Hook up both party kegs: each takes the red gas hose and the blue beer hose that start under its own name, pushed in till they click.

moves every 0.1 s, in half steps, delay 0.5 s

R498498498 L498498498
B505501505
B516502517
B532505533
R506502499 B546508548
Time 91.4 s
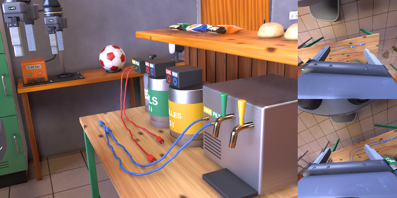C516 R414523459500600500492500600110e369457395 L411533544500600500492500600110e339461515

B554510557
B557511560
B555511557
B549509552
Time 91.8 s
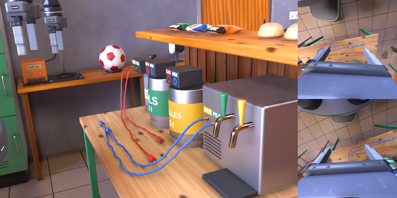C516 R418523464500600500487500599110e377457398 L411533548500600500487500599110e342461516

B536506538
B519503521
hold
hold
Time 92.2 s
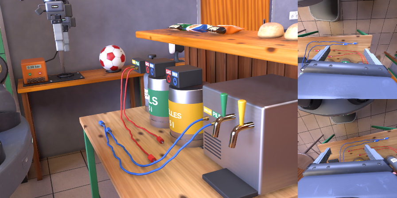C516 R434523481500600500473500596110e398457408 L415533563500600500473500596110e349461521

hold
hold
hold
hold
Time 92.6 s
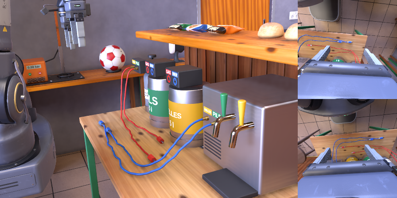C516 R442523494500600500464500593110e417457419 L415534574500600499464500593110e354461525

hold
R505498475 L516510486500502500460
R514500454 L537522473502506498460
R523500439 L559534458504516498460
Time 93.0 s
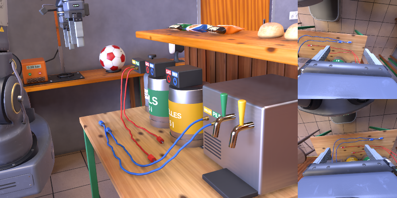C516 R442523493500600500464500593110e417457419 L415533573500600500464500593110e354461526

R522498437 L569540451503526496462
R522498435 L567542455503534494500
R522500435 L558536463503536492500
R522500435 L552530465503538492500
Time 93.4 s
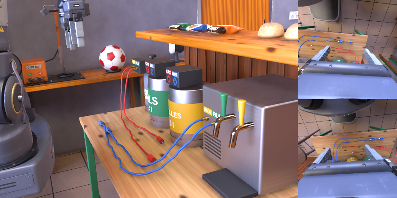C516 R443523490500600500464500593110e417457418 L417535572500600500465500594108e355461526

R524498433 L550530464503538492500
R524498433 L550530464503538490500
R522498435 L550528466503536490500
R520500437 L548528468503536492500
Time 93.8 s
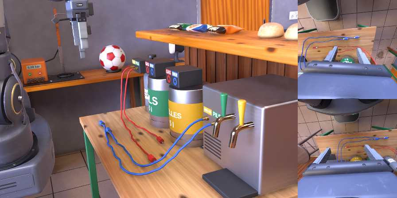C516 R448523476500600500464500593110e419457404 L432544563504600502487499599062e362461531

R522500435 L548530466501538492500
R522500435 L550530464499538490500
R522498437 L548528466499536490500
R522498437 L548528466499536490500
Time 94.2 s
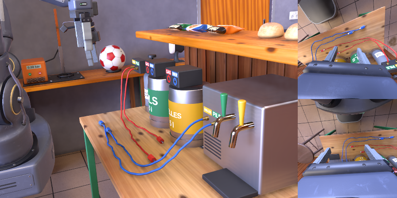C516 R453523464500600500464500593110e419458395 L442550557510599502511497599062e366462533

R522498435 L550530464499538490500
R522498435 L550530464499538490500
R520500437 L548530466499538492500
R517500443 L546532466497536492500
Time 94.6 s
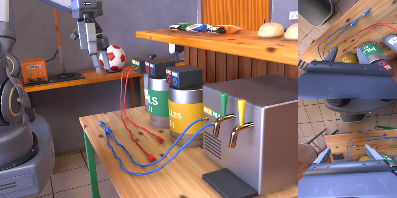C516 R458524451500600500464500593110e419461384 L452556550516599499537495593062e373463537

R516500452e498516470 L546534466495536493500
R508498471 L544538468495536491500
L543540471495538491500
L541544475495538493500
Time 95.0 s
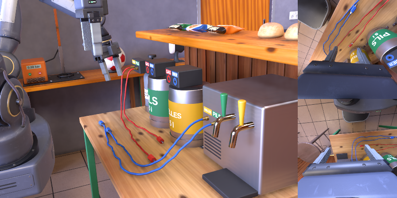C516 R464523437500600500464500593110e417465373 L464564542522597492563492578062e385466542

L541548475495538493500
L543562475495536493500
L543574477495532495500
L542588483496522497500
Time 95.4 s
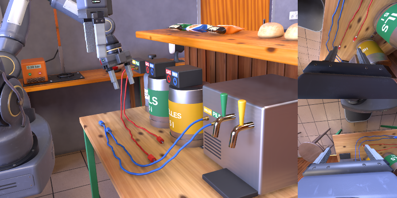C516 R466524430500600500464500593110e417468369 L473571536523596484578491562062e393470546

L541596489498512496500
L532596496
L524588501
L515564504
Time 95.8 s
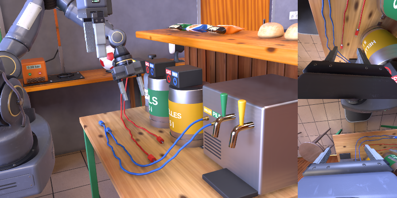C516 R466523430500600500464500593110e417468369 L482582531522594474592489539062e404479553

L508542503
L502522502
L502510502
L500504502
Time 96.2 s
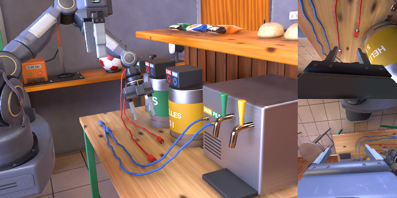C516 R466523430500600500464500593110e417468369 L491605529521593471594489531062e421497558

hold
hold
hold
hold
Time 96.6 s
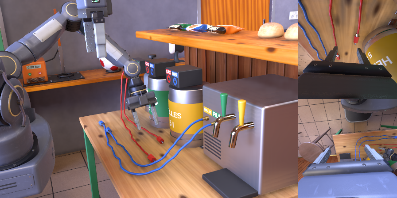C516 R466523430500600500464500593110e417468369 L492611529521593471594488531062e424502559

hold
R496498499 L496498499
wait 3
L510512501
L523528503500498500500
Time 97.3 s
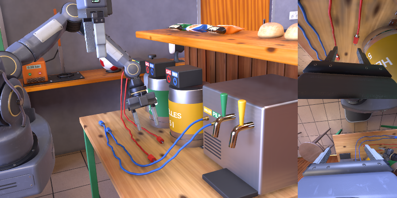C516 R466523430500600500464500593110e417468369 L492611530522593471594488532062e424502559

L527544505
L525550505500496500500
L516548502
L510536501
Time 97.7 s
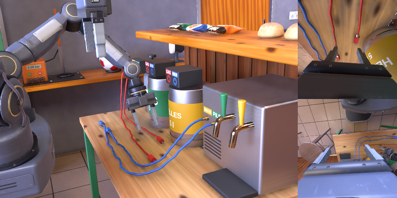C516 R466523430500600500464500593110e417468369 L492611530522593471594488532062e424502559

L504524500
L498516500
L492510499499500506500
L485508496496500513500
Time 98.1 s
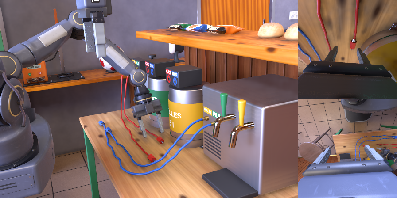C516 R466523430500600500464500593110e417468369 L498621531522593471594489533062e429510559

L485506494494500515500
L487504496496500513500
L492500497497500508500
hold
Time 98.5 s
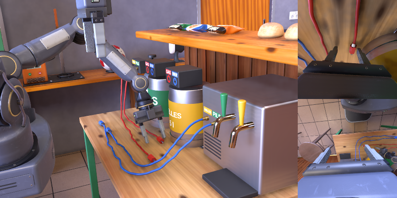C516 R466523430500600500464500593110e417468369 L498626531522593471593489534062e432515558

hold
L498500498500500500460
L498500498500500500460
L500498498500500500460
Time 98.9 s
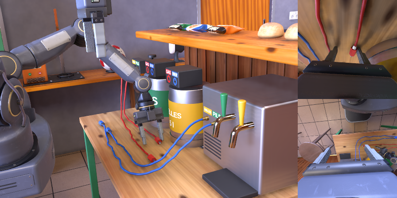C516 R466523430500600500464500593110e417468369 L496627530513594468594499534062e433517558

L500498500500500500460
L498498500500500500460
L498498500500500500472
L498498500
hold
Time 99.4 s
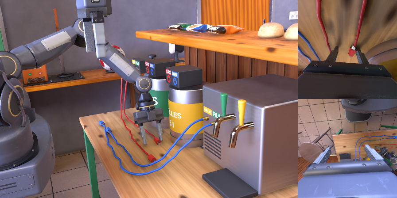C516 R466523430500600500464500593110e417468369 L496627530512594468594500534050e433518558

hold
hold
L496476499
L490448499500498500500
L482420502500490500500
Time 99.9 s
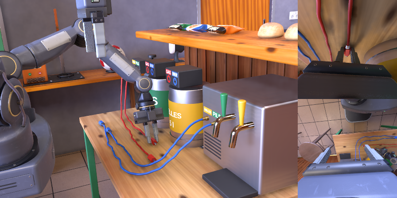C516 R466523430500600500464500593110e417468369 L496627530512594468594500534020e433518558

L475410507500480500500
L471418514500470500500
L470436520500464500500
L472450522500462500500
L472456522500462500500
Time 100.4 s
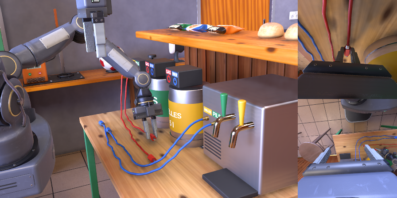C516 R466523430500600500464500593110e417468369 L494618530513594468593500537020e430510558

L474456519500462500500
L472456522500462500500
L473456524500462500500
L475456525500462500500
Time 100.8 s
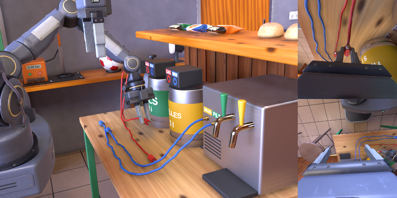C516 R466523430500600500464500593110e417468369 L489605533519594472583500555020e422498557

L475458527500464500500
L475458529500464500500
L478458533500462500500
L478460535500462500500
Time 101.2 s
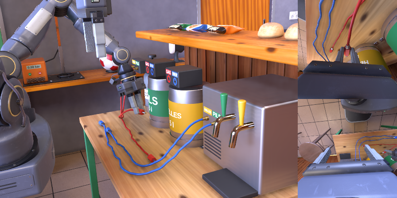C516 R466523430500600500464500593110e417468369 L484596537526594478565500576020e414487554

L478462537500462500500
L481464539500462500500
L483464540500462500500
L483464542500462502500
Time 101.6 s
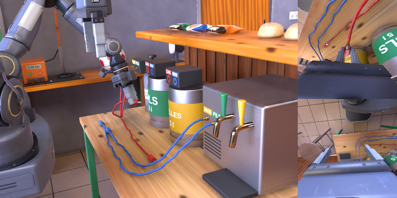C516 R466523430500600500464500593110e417468369 L479588543532594485543500590020e406478550

L483466542500464502500
L486466546500462500500
L488466550500462500500
L493466555500462500500
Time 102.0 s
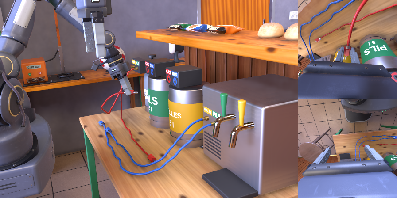C516 R466523430500600500464500593110e417468369 L475579552535594496512500599020e398471544

L504466566500466500500
L516464577500470500500
L527472571500480500500
L534482560502490500500
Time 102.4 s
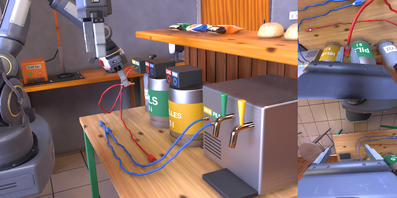C516 R466523430500600500464500593110e417468369 L472573561534594504488500599020e395468541

L529492539
L521496522
L509498511
L505498507
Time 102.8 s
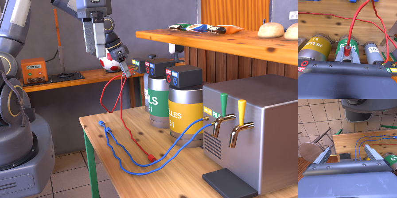C516 R466523430500600500464500593110e417468369 L474566575533594511466501594020e395468540

hold
hold
hold
L510500503499502504500
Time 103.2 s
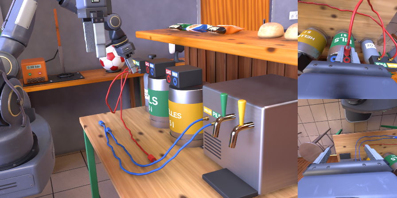C516 R466523430500600500464500593110e417468369 L480565583532594513464500593020e401471543

L523502509497502506500
L528504511
L524502511
L519500508
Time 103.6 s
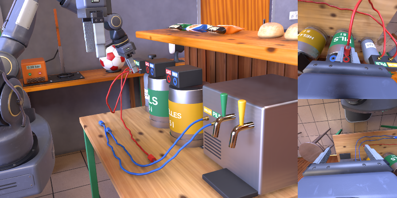C516 R466523430500600500464500593110e417468369 L480565583532594513464500593020e401471543

L515498506
L515498506
L515498506
L521498509
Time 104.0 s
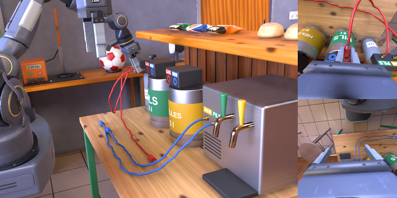C516 R466523430500600500464500593110e417468369 L485566585530595511465500594020e407475545

L530498512
L534500514503500496500
L538500515
L538500515
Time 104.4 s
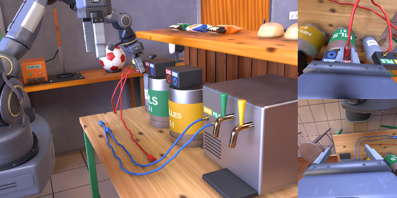C516 R466523430500600500464500593110e417468369 L488566586529595510465500594020e409477545

hold
hold
L530498512
hold
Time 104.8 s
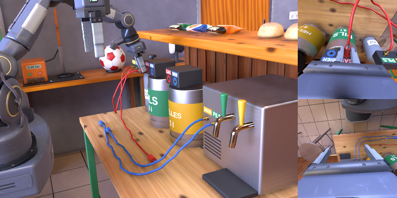C516 R465523430500600500464500593110e417468369 L490566587527596510465500594020e412479546

hold
L521498509
L511498505
L500498500503500494500
L494496497
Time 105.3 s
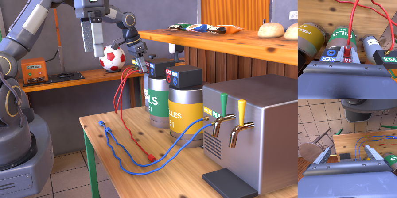C516 R465523430500600500464500593110e417468369 L491566587527596510465500594020e413480546

L492496497
L491496495500500500500
hold
hold
L492496497500500500516
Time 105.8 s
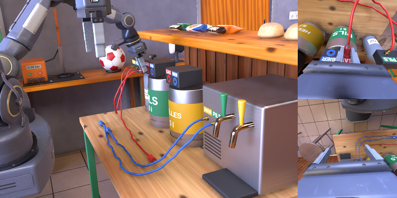C516 R466523430500600500464500593110e417468369 L491566587529595511465500594020e412478546

hold
hold
hold
hold
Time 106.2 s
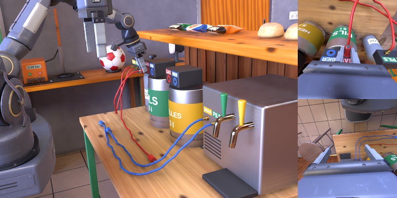C516 R466523430500600500464500593110e417468369 L491566587530595511465500594020e411478546

hold
hold
L481482492
L463466480
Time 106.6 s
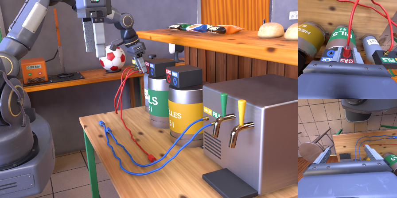C516 R466523430500600500464500593110e417468369 L489566587530595511465500594036e410477545

L446458458
L438464437500502500500
L439476415500510500500
L450492403500518500500
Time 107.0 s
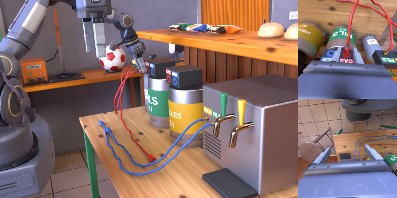C516 R466523430500600500464500593110e417468369 L489566587529595511465500594036e409476545

L458502404500528500500
L463504410500534500500
L465504414498538500500
L470506419498538500500
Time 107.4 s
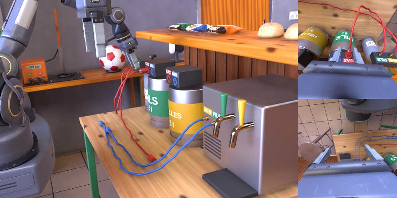C516 R466523430500600500464500593110e417468369 L480559579530595511465500594036e399469541

L474510421500538500500
L480514420500538500500
L484518419500538500500
L486524419500540500500
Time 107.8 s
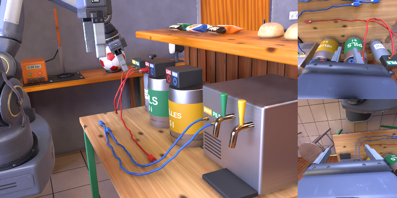C516 R466523430500600500464500593110e417468369 L471558560532595506483499598036e387464536

L492528420500540500500
L497532424498538500500
L503536425498538498500
L507538429498538498500
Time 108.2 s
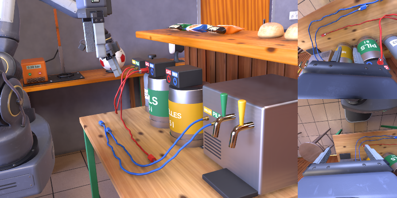C516 R466523430500600500464500593110e417468369 L466560543532595497510499600036e382463535

L512542430500538500500
L514544434500538500500
L518544435500538498500
L518546437498538498500
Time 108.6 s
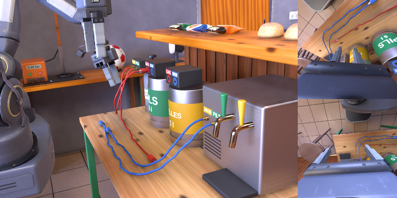C516 R466523430500600500464500593110e417468369 L465566527530595488537500593036e385463535

L518546437498538498500
L521548439500536498500
L527556442500536500500
L538566447500534500500
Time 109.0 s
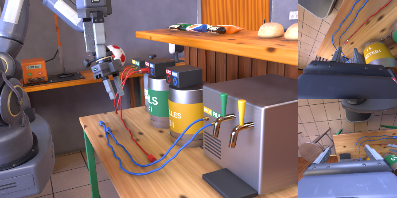C516 R466523430500600500464500593110e417468369 L468576511525594479564500577036e399467536

L552576461498526500500
L560576480500516498500
L563572500500508498500
L560562513
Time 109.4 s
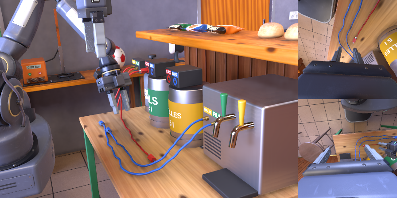C516 R466523430500600500464500593110e417468369 L472585499520594473580500559036e411473537

L544544517
L530528512
L515514506
L506508503
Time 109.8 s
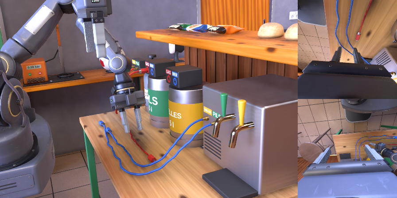C516 R466523430500600500464500593110e417468369 L484602491514594469591500542036e432490536

L502502502
hold
hold
hold
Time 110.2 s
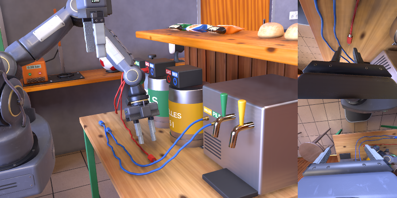C516 R466523430500600500464500593110e417468369 L493611494514594469591500542036e438498537

L500524498
L501552496
L501566496
L502560498
L500544500
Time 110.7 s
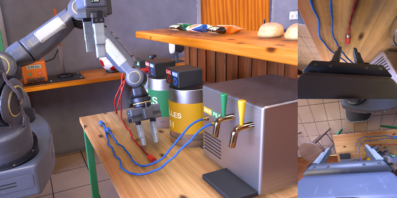C516 R466523430500600500464500593110e417468369 L493612494515594469591500542036e438499537

L498528500
L498512500
hold
hold
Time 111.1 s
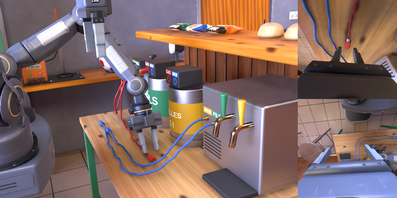C516 R466523430500600500464500593110e417468369 L494621493514594469591500542036e442505536

L498500500500500500464
hold
hold
hold
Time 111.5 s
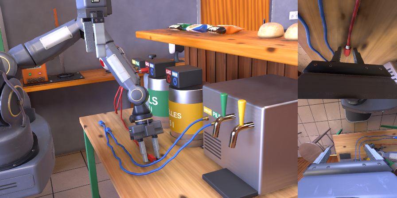C516 R466523430500600500464500593110e417468369 L494628493514594469591500542036e445510536

hold
hold
hold
hold
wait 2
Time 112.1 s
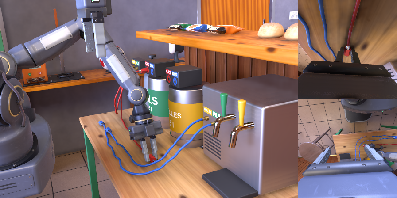C516 R466523430500600500464500593110e417468369 L494628493514594469591500542021e445510536

L500472500
L496444500
L486414502500492500500
L472402505500480500500
L465410506500470500500
L461430507500464500500
L461442507500460500500
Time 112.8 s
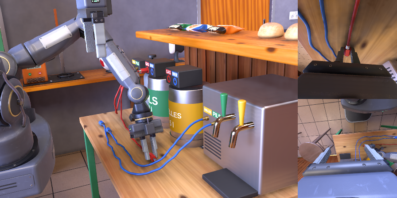C516 R466523430500600500464500593110e417468369 L494624493515594469591500542020e444509536

L461444509500460500500
L463446509500462500500
L465446512500460500500
L468444516500460500500
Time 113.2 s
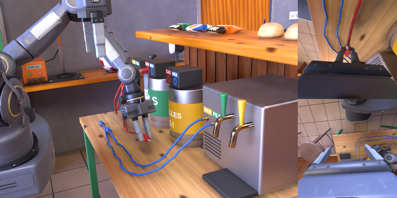C516 R466523430500600500464500593110e417468369 L488605494520594473581499558020e432489533

L470442520500460500500
L475442523500462502500
L479442527500460502500
L484442532500460500500e441466465
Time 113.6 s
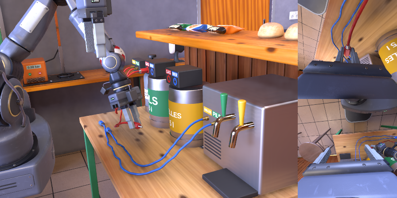C516 R466523430500600500464500593110e417468369 L481595496527594478564499577020e424478528

L488444534500460500500
L494444537500460500500
L501446542500460500500
L508450545500460500500
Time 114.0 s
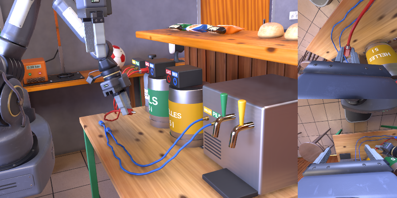C516 R466523430500600500464500593110e417468369 L475583500532594487539500592020e411468521

L516456546500460500500
L530466547500460500500
L542476549502462500500
L563490551502464500500
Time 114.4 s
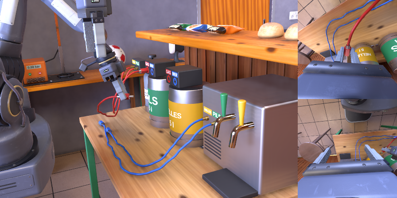C516 R466523430500600500464500593110e417468369 L474571508534594496511500599020e400461514

L577500553500468500500
L578508547500480500500
L567510536
L547508524
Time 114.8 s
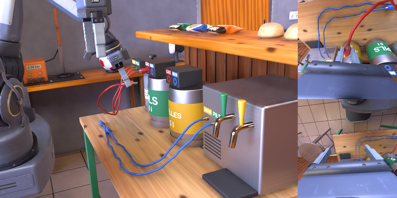C516 R466523430500600500464500593110e417468369 L480563519534594507479500598020e398461510

L528504517
L515502510
L507500505
hold
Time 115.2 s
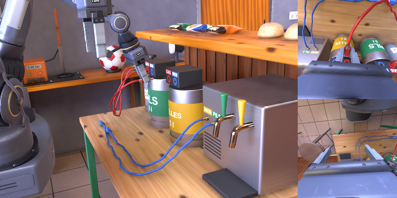C516 R466523430500600500464500593110e417468369 L496564528532594512464500593020e412467508

hold
hold
L511502505500498500500
L523504507
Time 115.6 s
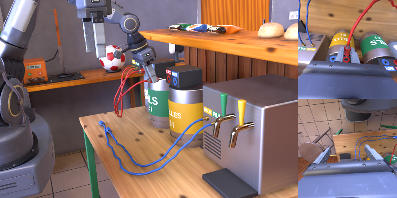C516 R466523430500600500464500593110e417468369 L500565531532594512464500593020e416469509

L527504509498498502500
L523500509
L519498510500500500500
L515498508
L515500506
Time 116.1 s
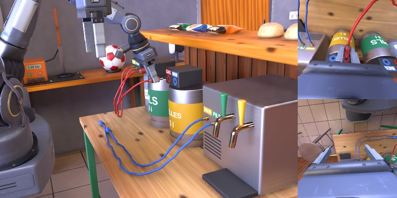C516 R466523430500600500464500593110e417468369 L502566531532594513464500593020e417469509

L515498506
L521498507
L530498510501500496500
L532498512501500494500
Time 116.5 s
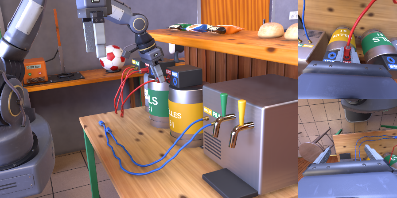C516 R466523430500600500464500593110e417468369 L508566533531594512463500593020e422473510

L538498513
L536498514
hold
hold
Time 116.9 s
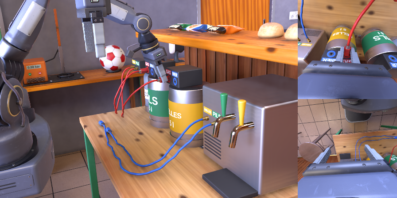C516 R466523430500600500464500593110e417468369 L510566534530595512463500593020e424475511

hold
L519498508
L510498503503500492500
L500496500501500494500
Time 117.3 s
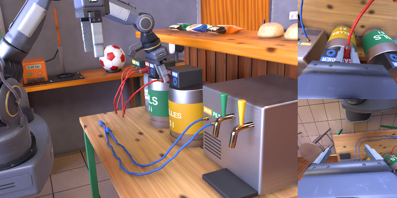C516 R465523430500600500464500593110e417468369 L511566535529595512463500593020e426476512

L491496495501500496500
L491496495
L491496495
hold
hold
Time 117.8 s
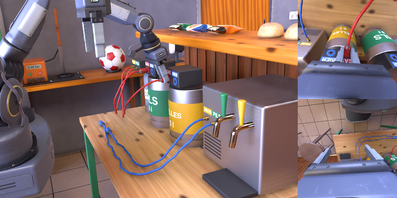C516 R466523430500600500464500593110e417468369 L511566535530595512463500593020e426476512

L491496495500500500516
hold
hold
hold
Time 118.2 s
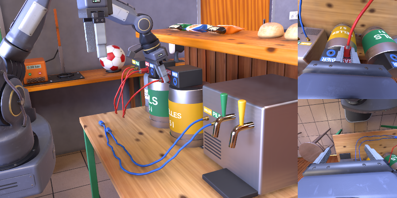C516 R466523430500600500464500593110e417468369 L511566535532594513464500593020e424474511

hold
hold
hold
hold
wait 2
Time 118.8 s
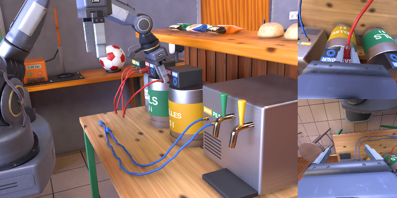C516 R466523430500600500464500593110e417468369 L511566535532594513464500593020e424474511

hold
hold
hold
L479480495
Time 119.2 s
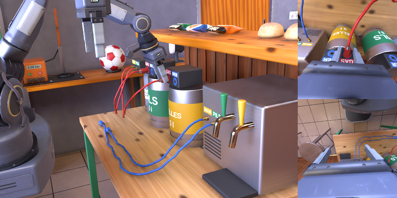C516 R466523430500600500464500593110e417468369 L510566534532594513464500593036e424474511

L456464487
L424456487500496500500
L401464494500488500500
L400480506500476500500
L407496513498466500500e441472477
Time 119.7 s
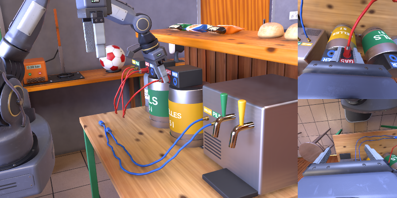C516 R466523430500600500464500593110e417468369 L510566534532594513463500593036e424474511

L417504516498460500500
L425504515500460502500
L432506517500460502500
L434510518500460500500
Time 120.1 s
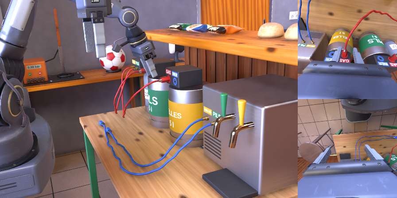C516 R466523430500600500464500593110e417468369 L496559532531594514460500592036e411466510

L436514520500458500500
L436518522500458500500
L443524525500460502500
L447530531500460502500
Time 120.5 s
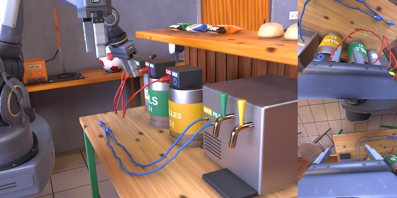C516 R466523430500600500464500593110e417468369 L479559535527594521438501578036e400461505

L452536534502460500500
L458540533502462500500
L464544535500460500500
L470546536500460500500
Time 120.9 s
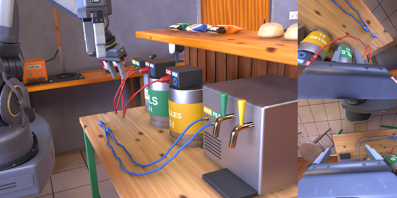C516 R466523430500600500464500593110e417468369 L466562539520594528418501557036e396460500

L474550537500460500500
L478550537500460500500
L482550536500460500500
L482556534500460500500
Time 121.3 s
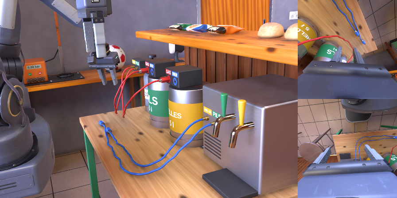C516 R466523430500600500464500593110e417468369 L456569545511594533405500531036e401462495

L482568534500462498500
L484580536500464498500
L488592532500476500500
L495594525500488500500
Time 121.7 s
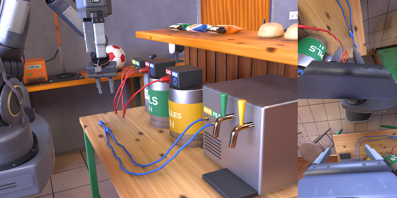C516 R466523430500600500464500593110e417468369 L451579553501594534400500502036e413467494

L498574514
L499548506
L500526500
L500516500
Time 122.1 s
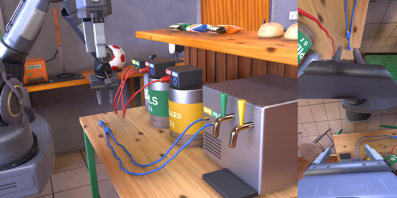C516 R466523430500600500464500593110e417468369 L448594560491594533403500474036e428478499

L500506500
hold
hold
L501522506500498500497
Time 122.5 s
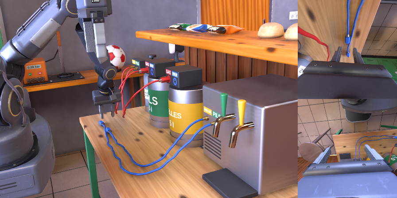C516 R466523430500600500464500593110e417468369 L447610564489594533405500469036e439489506

L503544512500494500500
L503554512500494500500
L501548508500496498500
L499536504
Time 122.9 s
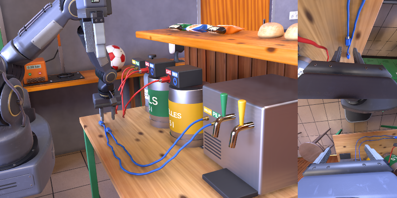C516 R466523430500600500464500593110e417468369 L448612564489594533405500469036e440490506

L500524504
L506512503500500500500
L515502506
L517498508
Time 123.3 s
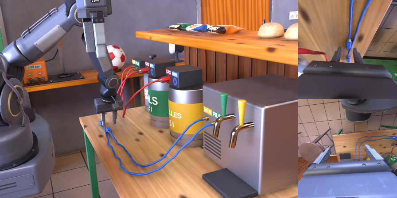C516 R466523430500600500464500593110e417468369 L448621566488594532406500466033e445499510

L513498506
L508502503
L502506500
L498510500
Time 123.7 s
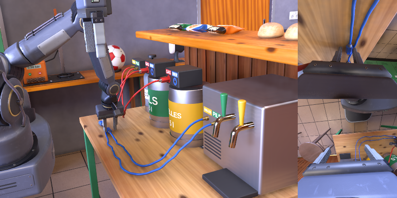C516 R466523430500600500464500593110e417468369 L449625567488594532406500465033e447501511

L498512500
L498508500
hold
L500500500
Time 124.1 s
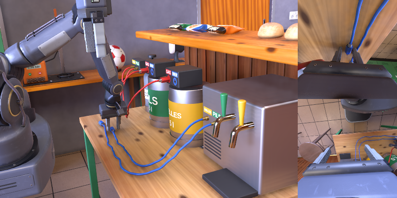C516 R466523430500600500464500593110e417468369 L452625568488594532406500465033e448503511

L500500500500500500467
hold
hold
hold
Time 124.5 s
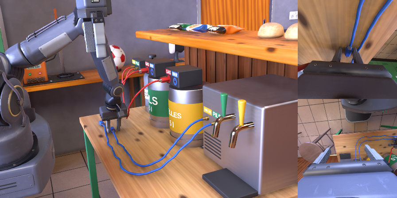C516 R466523430500600500464500593110e417468369 L452628568488594532406500465033e448504512

L498500500
hold
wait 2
L498474500
L498446498
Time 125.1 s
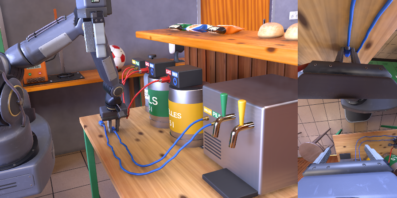C516 R466523430500600500464500593110e417468369 L452628568488594532406500465021e448505512

L500418486500506500500
L501404472500514500500
L503404457500526500500
L502420451500534500500
L504432449500538500500
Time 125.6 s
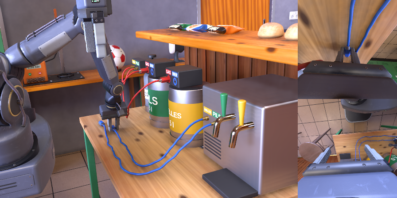C516 R466523430500600500464500593110e417468369 L452624568488594532406500465020e448503511

L504440453500538500500
L507444455500540502500
L509448455500540502500
L514448452500540500500
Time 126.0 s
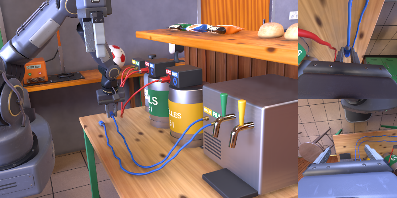C516 R466523430500600500464500593110e417468369 L453606561493594533402501478020e438488504

L514448452500538500500
L518450451500538500500
L520450449500538500500
L524452449500538500500
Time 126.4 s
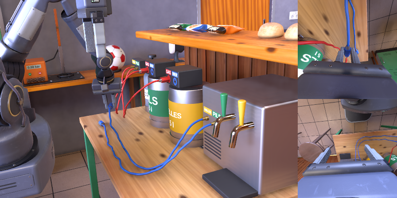C516 R466523430500600500464500593110e417468369 L455592550503594534401500510020e423474495

L526454448500540500500
L528456448498540500500
L530456448498540500500
L530456450500538500500
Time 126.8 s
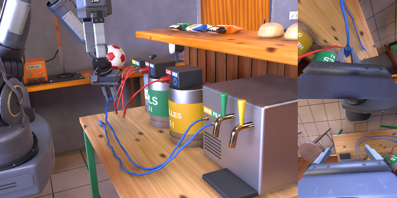C516 R466523430500600500464500593110e417468369 L458583541512594533406500534020e414468493

L534458449500538500500
L539462453500538500500
L549466458500540498500
L560472464498540498500
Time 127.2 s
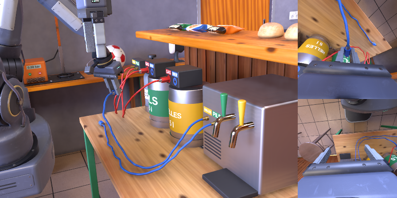C516 R466523430500600500464500593110e417468369 L465573529521594527421500562020e401462494

L575480473498538500500
L589494487500530500500
L603504499500524500500
L592510507500514500500
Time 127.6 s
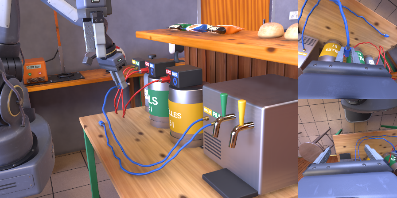C516 R466523430500600500464500593110e417468369 L472566520527594522439499579020e397460497

L574510511
L547508508
L529504505500500498500
L517502504
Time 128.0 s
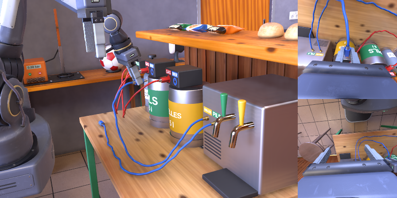C516 R466523430500600500464500593110e417468369 L492563516531594513462500592020e408464502

L508500503
L502500502
hold
hold
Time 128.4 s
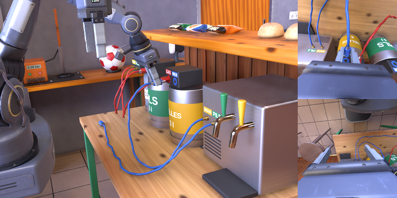C516 R466523430500600500464500593110e417468369 L503565517531594513464499593020e417469503

hold
hold
hold
L496498502
hold
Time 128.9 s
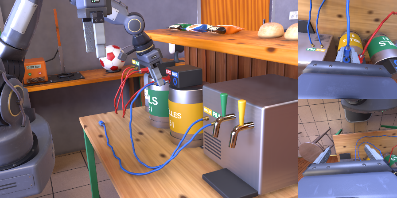C516 R466523430500600500464500593110e417468369 L505565518532594513464500593020e419470503

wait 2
L509502505
L521504509
L526504513498500500500
L522502511
L517500510
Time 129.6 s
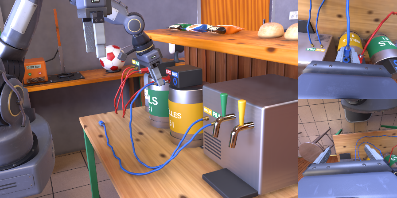C516 R466523430500600500464500593110e417468369 L505565518532594513464500593020e419470503

L515498506
L515498506
L515498506
L520498512
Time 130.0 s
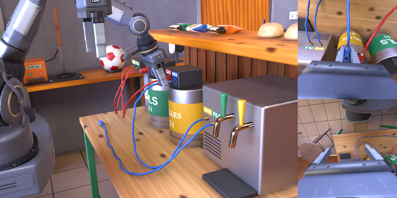C516 R466523430500600500464500593110e417468369 L509566520532594512464500593020e422473504

L530500514501500496500
L532500516
L536500518503500494500
L536500518
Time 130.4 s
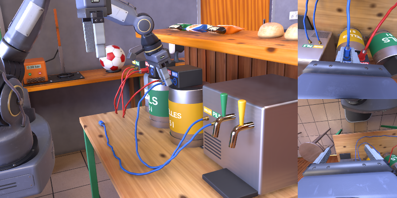C516 R466523430500600500464500593110e417468369 L513566521531594512464500593020e425475505

hold
hold
L517500510
L509500507501500494500
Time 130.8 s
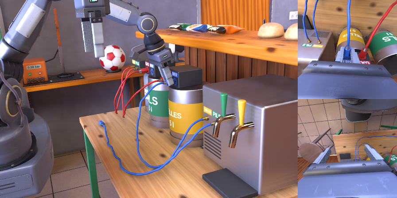C516 R465523430500600500464500593110e417468369 L514566522530595512464500593020e427477506

L498498502
L492498499
L490498497
L490498497500500498500
hold
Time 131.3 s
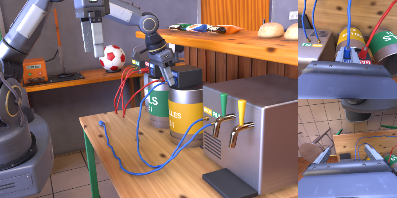C516 R465523430500600500464500593110e417468369 L515566522530595512464500593020e428477506

hold
L490498499500500502516
hold
hold
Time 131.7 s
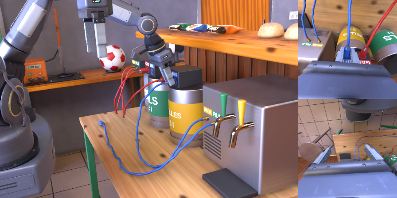C516 R467523430500600500464500593110e417468369 L515566522532594512464500593020e427476506

hold
hold
hold
hold
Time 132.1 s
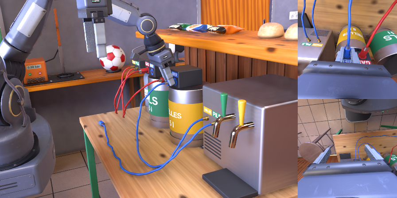C516 R466523430500600500464500593110e417468369 L515566522532594512464500593020e426476506

hold
L498498500
hold
hold
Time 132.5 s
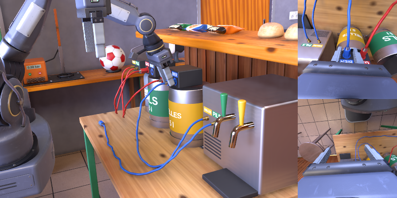C516 R466523430500600500464500593110e417468369 L514566522532594512464500593036e426475505

L479482495
L456466489
L427456497500498498500
L406462510500496500500
L397480531500486500500
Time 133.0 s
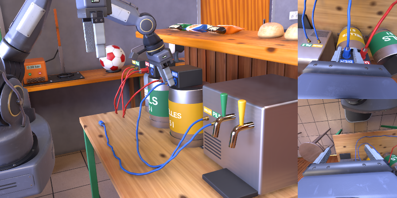C516 R466523430500600500464500593110e417468369 L514566522531594512464500593036e426476505

L397496545498474500500
L407504548498466500500
L419502542500462502500
L430504537500460502500
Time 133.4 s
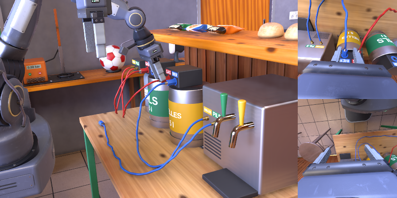C516 R466523430500600500464500593110e417468369 L504560521532594513463500593036e418470505

L432506537500460500500
L434508540500460500500e477494481
L437510542502460500500
L439514544502460502500
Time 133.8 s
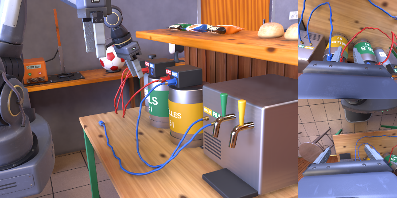C516 R466523430500600500464500593110e417468369 L482559530529594519444501583036e401461507

L439518546500460502500
L444522549500460500500
L448524551500460500500
L454528552500462500500
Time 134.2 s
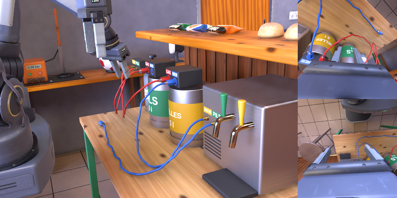C516 R466523430500600500464500593110e417468369 L469561538522594526422501563036e395460503

L456530554500460500500
L458534556500460500500
L462536555500460500500
L466538555500460500500
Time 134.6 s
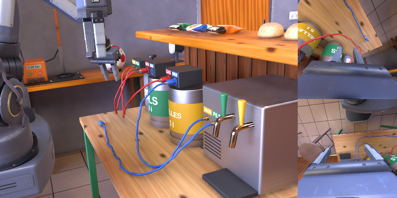C516 R466523430500600500464500593110e417468369 L457565548513594531407500538036e396460502

L473540556502460500500
L475540556500462500500
L473542556500462500500
L471544558500460500500
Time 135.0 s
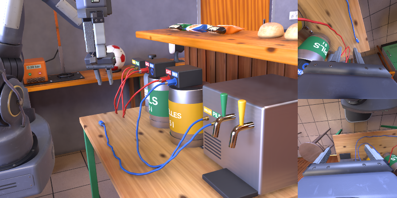C516 R466523430500600500464500593110e417468369 L450572558505594533401500514036e402462502

L471550558500462500500
L473566562500468500500
L473582562502476500500
L480590549502486500500
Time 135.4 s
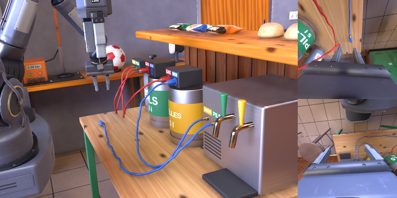C516 R466523430500600500464500593110e417468369 L443581571494594533402500481036e417469507

L486590534500494498500
L494568517
L497544506
L500524500
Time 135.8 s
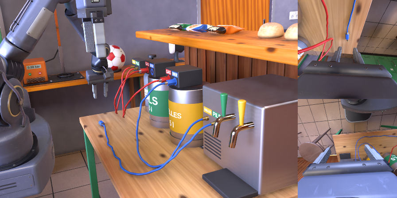C516 R466523430500600500464500593110e417468369 L439593582486594531408500461036e426476515

L498514500
hold
hold
L500498498
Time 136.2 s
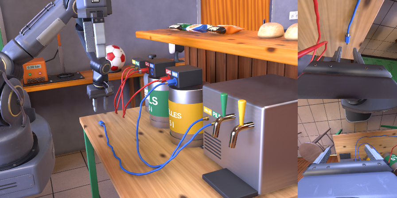C516 R466523430500600500464500593110e417468369 L436610589485594531410500456036e436490528

hold
hold
hold
hold
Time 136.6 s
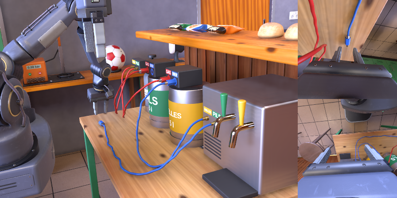C516 R466523430500600500464500593110e417468369 L436612589485594531410500456036e436492529

L500498498
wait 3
L497526506
L496554513500498500500
L494566513500496500500
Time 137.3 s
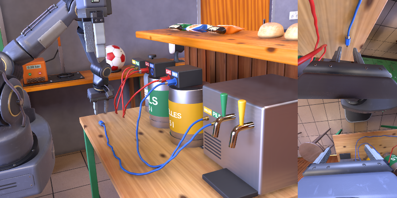C516 R466523430500600500464500593110e417468369 L437612589486594531410500457036e436491529

L497560508
L497544504
L498528500
L498512500
hold
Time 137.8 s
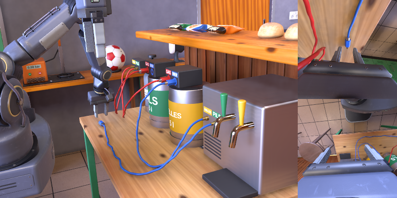C516 R466523430500600500464500593110e417468369 L436617590485594531410500456036e439496531

L500502500500500500464
hold
hold
hold
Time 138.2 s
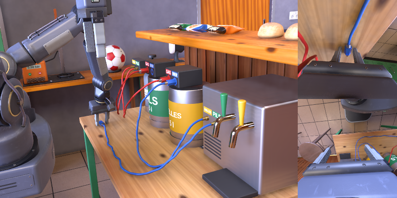C516 R466523430500600500464500593110e417468369 L436628591485594530411500455036e442504535

hold
hold
hold
hold
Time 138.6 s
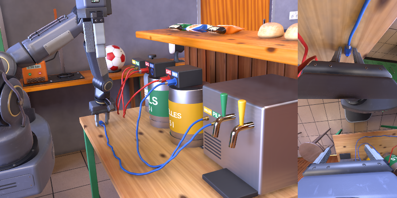C516 R466523430500600500464500593110e417468369 L436628591485594531411500455036e442504535

L498476498
L500446498500502500500
L501414494500510500500
L502402486500520500500
L505408479500530500500
L509426477500538500500
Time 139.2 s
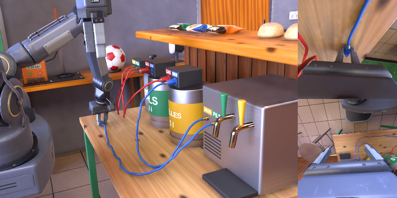C516 R466523430500600500464500593110e417468369 L436628591485594531411500455020e442504535

L509438479500540500500
L509444479500540500500
L509446477500540500500
L511446476500540500500
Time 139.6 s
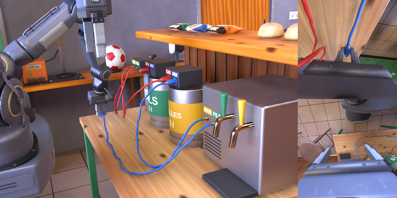C516 R466523430500600500464500593110e417468369 L437613590487594532408500462020e436491530

L513448476500538500500
L515448476500540500500
L515450474500540500500
L517450474500538500500
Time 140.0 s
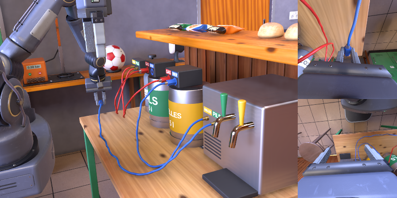C516 R466523430500600500464500593110e417468369 L439597585498594534400501492020e422476525

L519448473500538500500
L521450471500540500500
L520452469500540500500
L522452469500540500500
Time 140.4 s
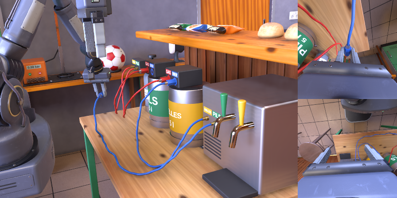C516 R466523430500600500464500593110e417468369 L442588580507594534402501518020e413469523

L527454473500540500500
L533456474500540500500
L539460475500540500500
L544466478500540500500
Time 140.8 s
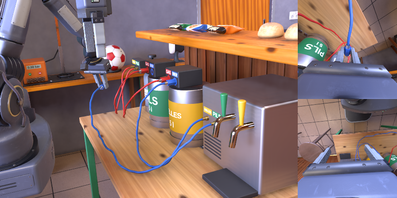C516 R466523430500600500464500593110e417468369 L447576574517594530412500548020e396462523

L553474485500540500500
L562482492500540500500
L575494503500536500500
L588502511500534500500
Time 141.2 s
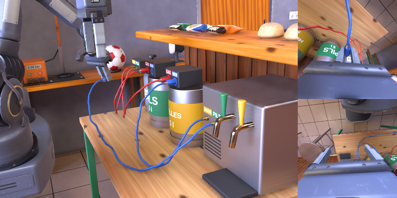C516 R466523430500600500464500593110e417468369 L452568569524594525427500568020e388460525

L585510516500522500500
L575510517
L554508513
L531504508
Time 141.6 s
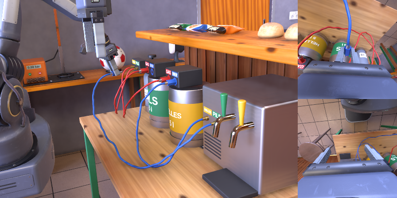C516 R466523430500600500464500593110e417468369 L463563566529594518449500586020e389461528

L517500506
L510498503
hold
hold
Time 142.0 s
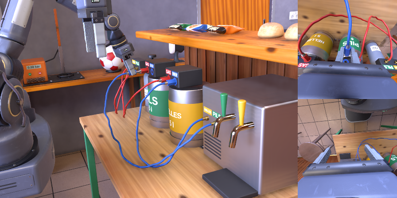C516 R466523430500600500464500593110e417468369 L482565569532594512464500593020e405468532

hold
L509500505499502504500
L521502509497502508500
L526504511
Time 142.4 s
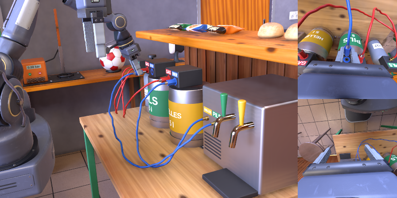C516 R466523430500600500464500593110e417468369 L486565570532594513464500593020e407469532

L523502509498500502500
L517498508
L515498508
L515498506
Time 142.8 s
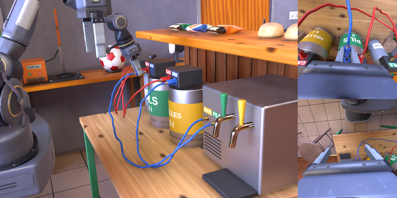C516 R466523430500600500464500593110e417468369 L487565571530595512464500593020e410471533

L517498506
L523498507
L531498510501502496500
L536500512
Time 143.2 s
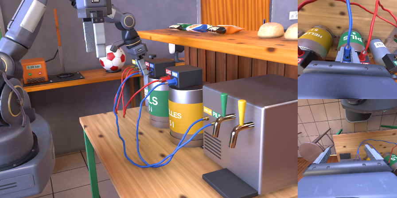C516 R466523430500600500464500593110e417468369 L492566573528595511464500593020e414474534

L540500513503500494500
L540500513
hold
hold
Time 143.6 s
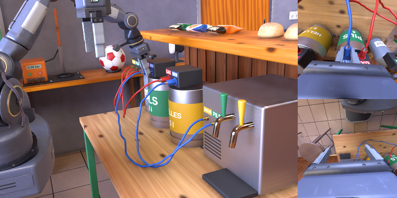C516 R466523430500600500464500593110e417468369 L495566574527596510464500593020e417476535

hold
hold
hold
L521496505
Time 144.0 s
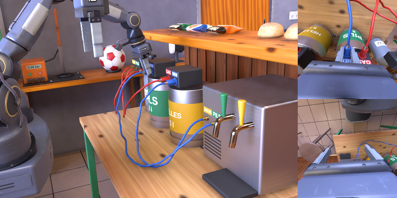C516 R465523430500600500464500593110e417468369 L495566575525596510464500593021e419478535

L510496501
L502496498501502494500
L493496493
L491496493
hold
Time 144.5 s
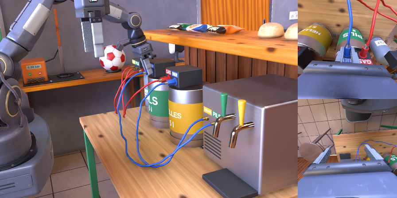C516 R465523430500600500464500593110e417468369 L496566575526596510464500593020e419478535

hold
L493496493500500500516
hold
hold
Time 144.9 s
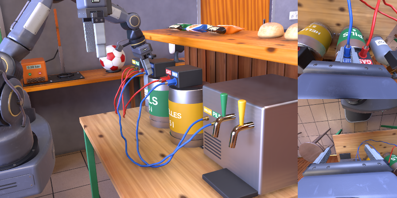C516 R466523430500600500464500593110e417468369 L496566575528595511464500593020e417476535

L491494493
hold
hold
hold
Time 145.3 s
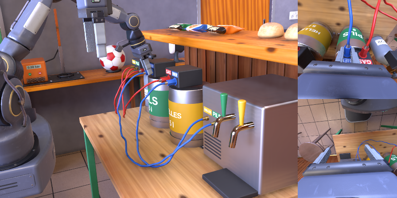C516 R466523430500600500464500593110e417468369 L496566575528595511464500593020e417476535

hold
hold
L483482494
L466464488500500500534
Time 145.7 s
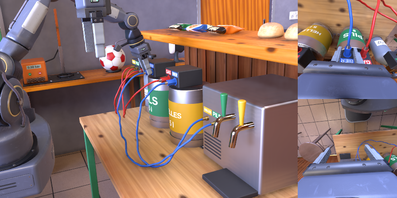C516 R466523430500600500464500593110e417468369 L495566574528595511464500593036e416475535

L445448479
L428446475
L415448468
L411456467
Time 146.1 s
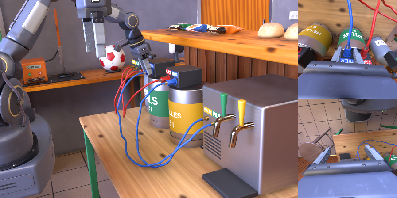C516 R466523430500600500464500593110e417468369 L495566574528595511464500593036e416475535

L415464468
L426470473
L443476479
L464484486
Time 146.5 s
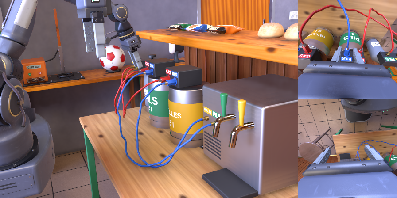C516 R466523430500600500464500593110e417468369 L483556570528595511464500593043e405468532

L481492494
hold
L498500498
hold
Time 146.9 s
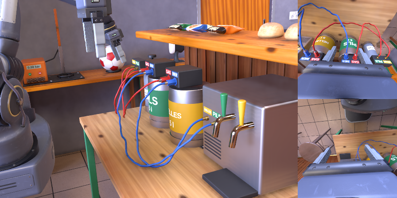C516 R466523430500600500464500593110e417468369 L467549563529595511464500593070e385461530

hold
hold
hold
hold
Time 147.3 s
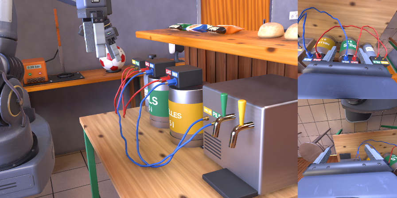C516 R466523430500600500464500593110e417468369 L463547562528595511464500593070e380461530

hold
hold
hold
hold
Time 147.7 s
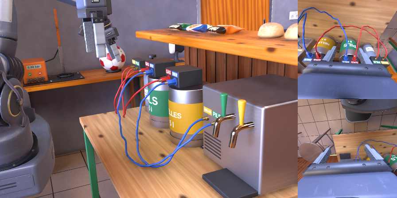C516 R466523430500600500464500593110e417468369 L464547562528595511464500593070e380461530

hold
hold
hold
hold
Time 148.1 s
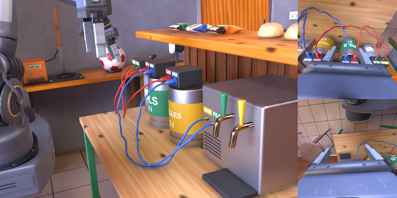C516 R466523430500600500464500593110e417468369 L464547562528595511464500593070e380461530

done
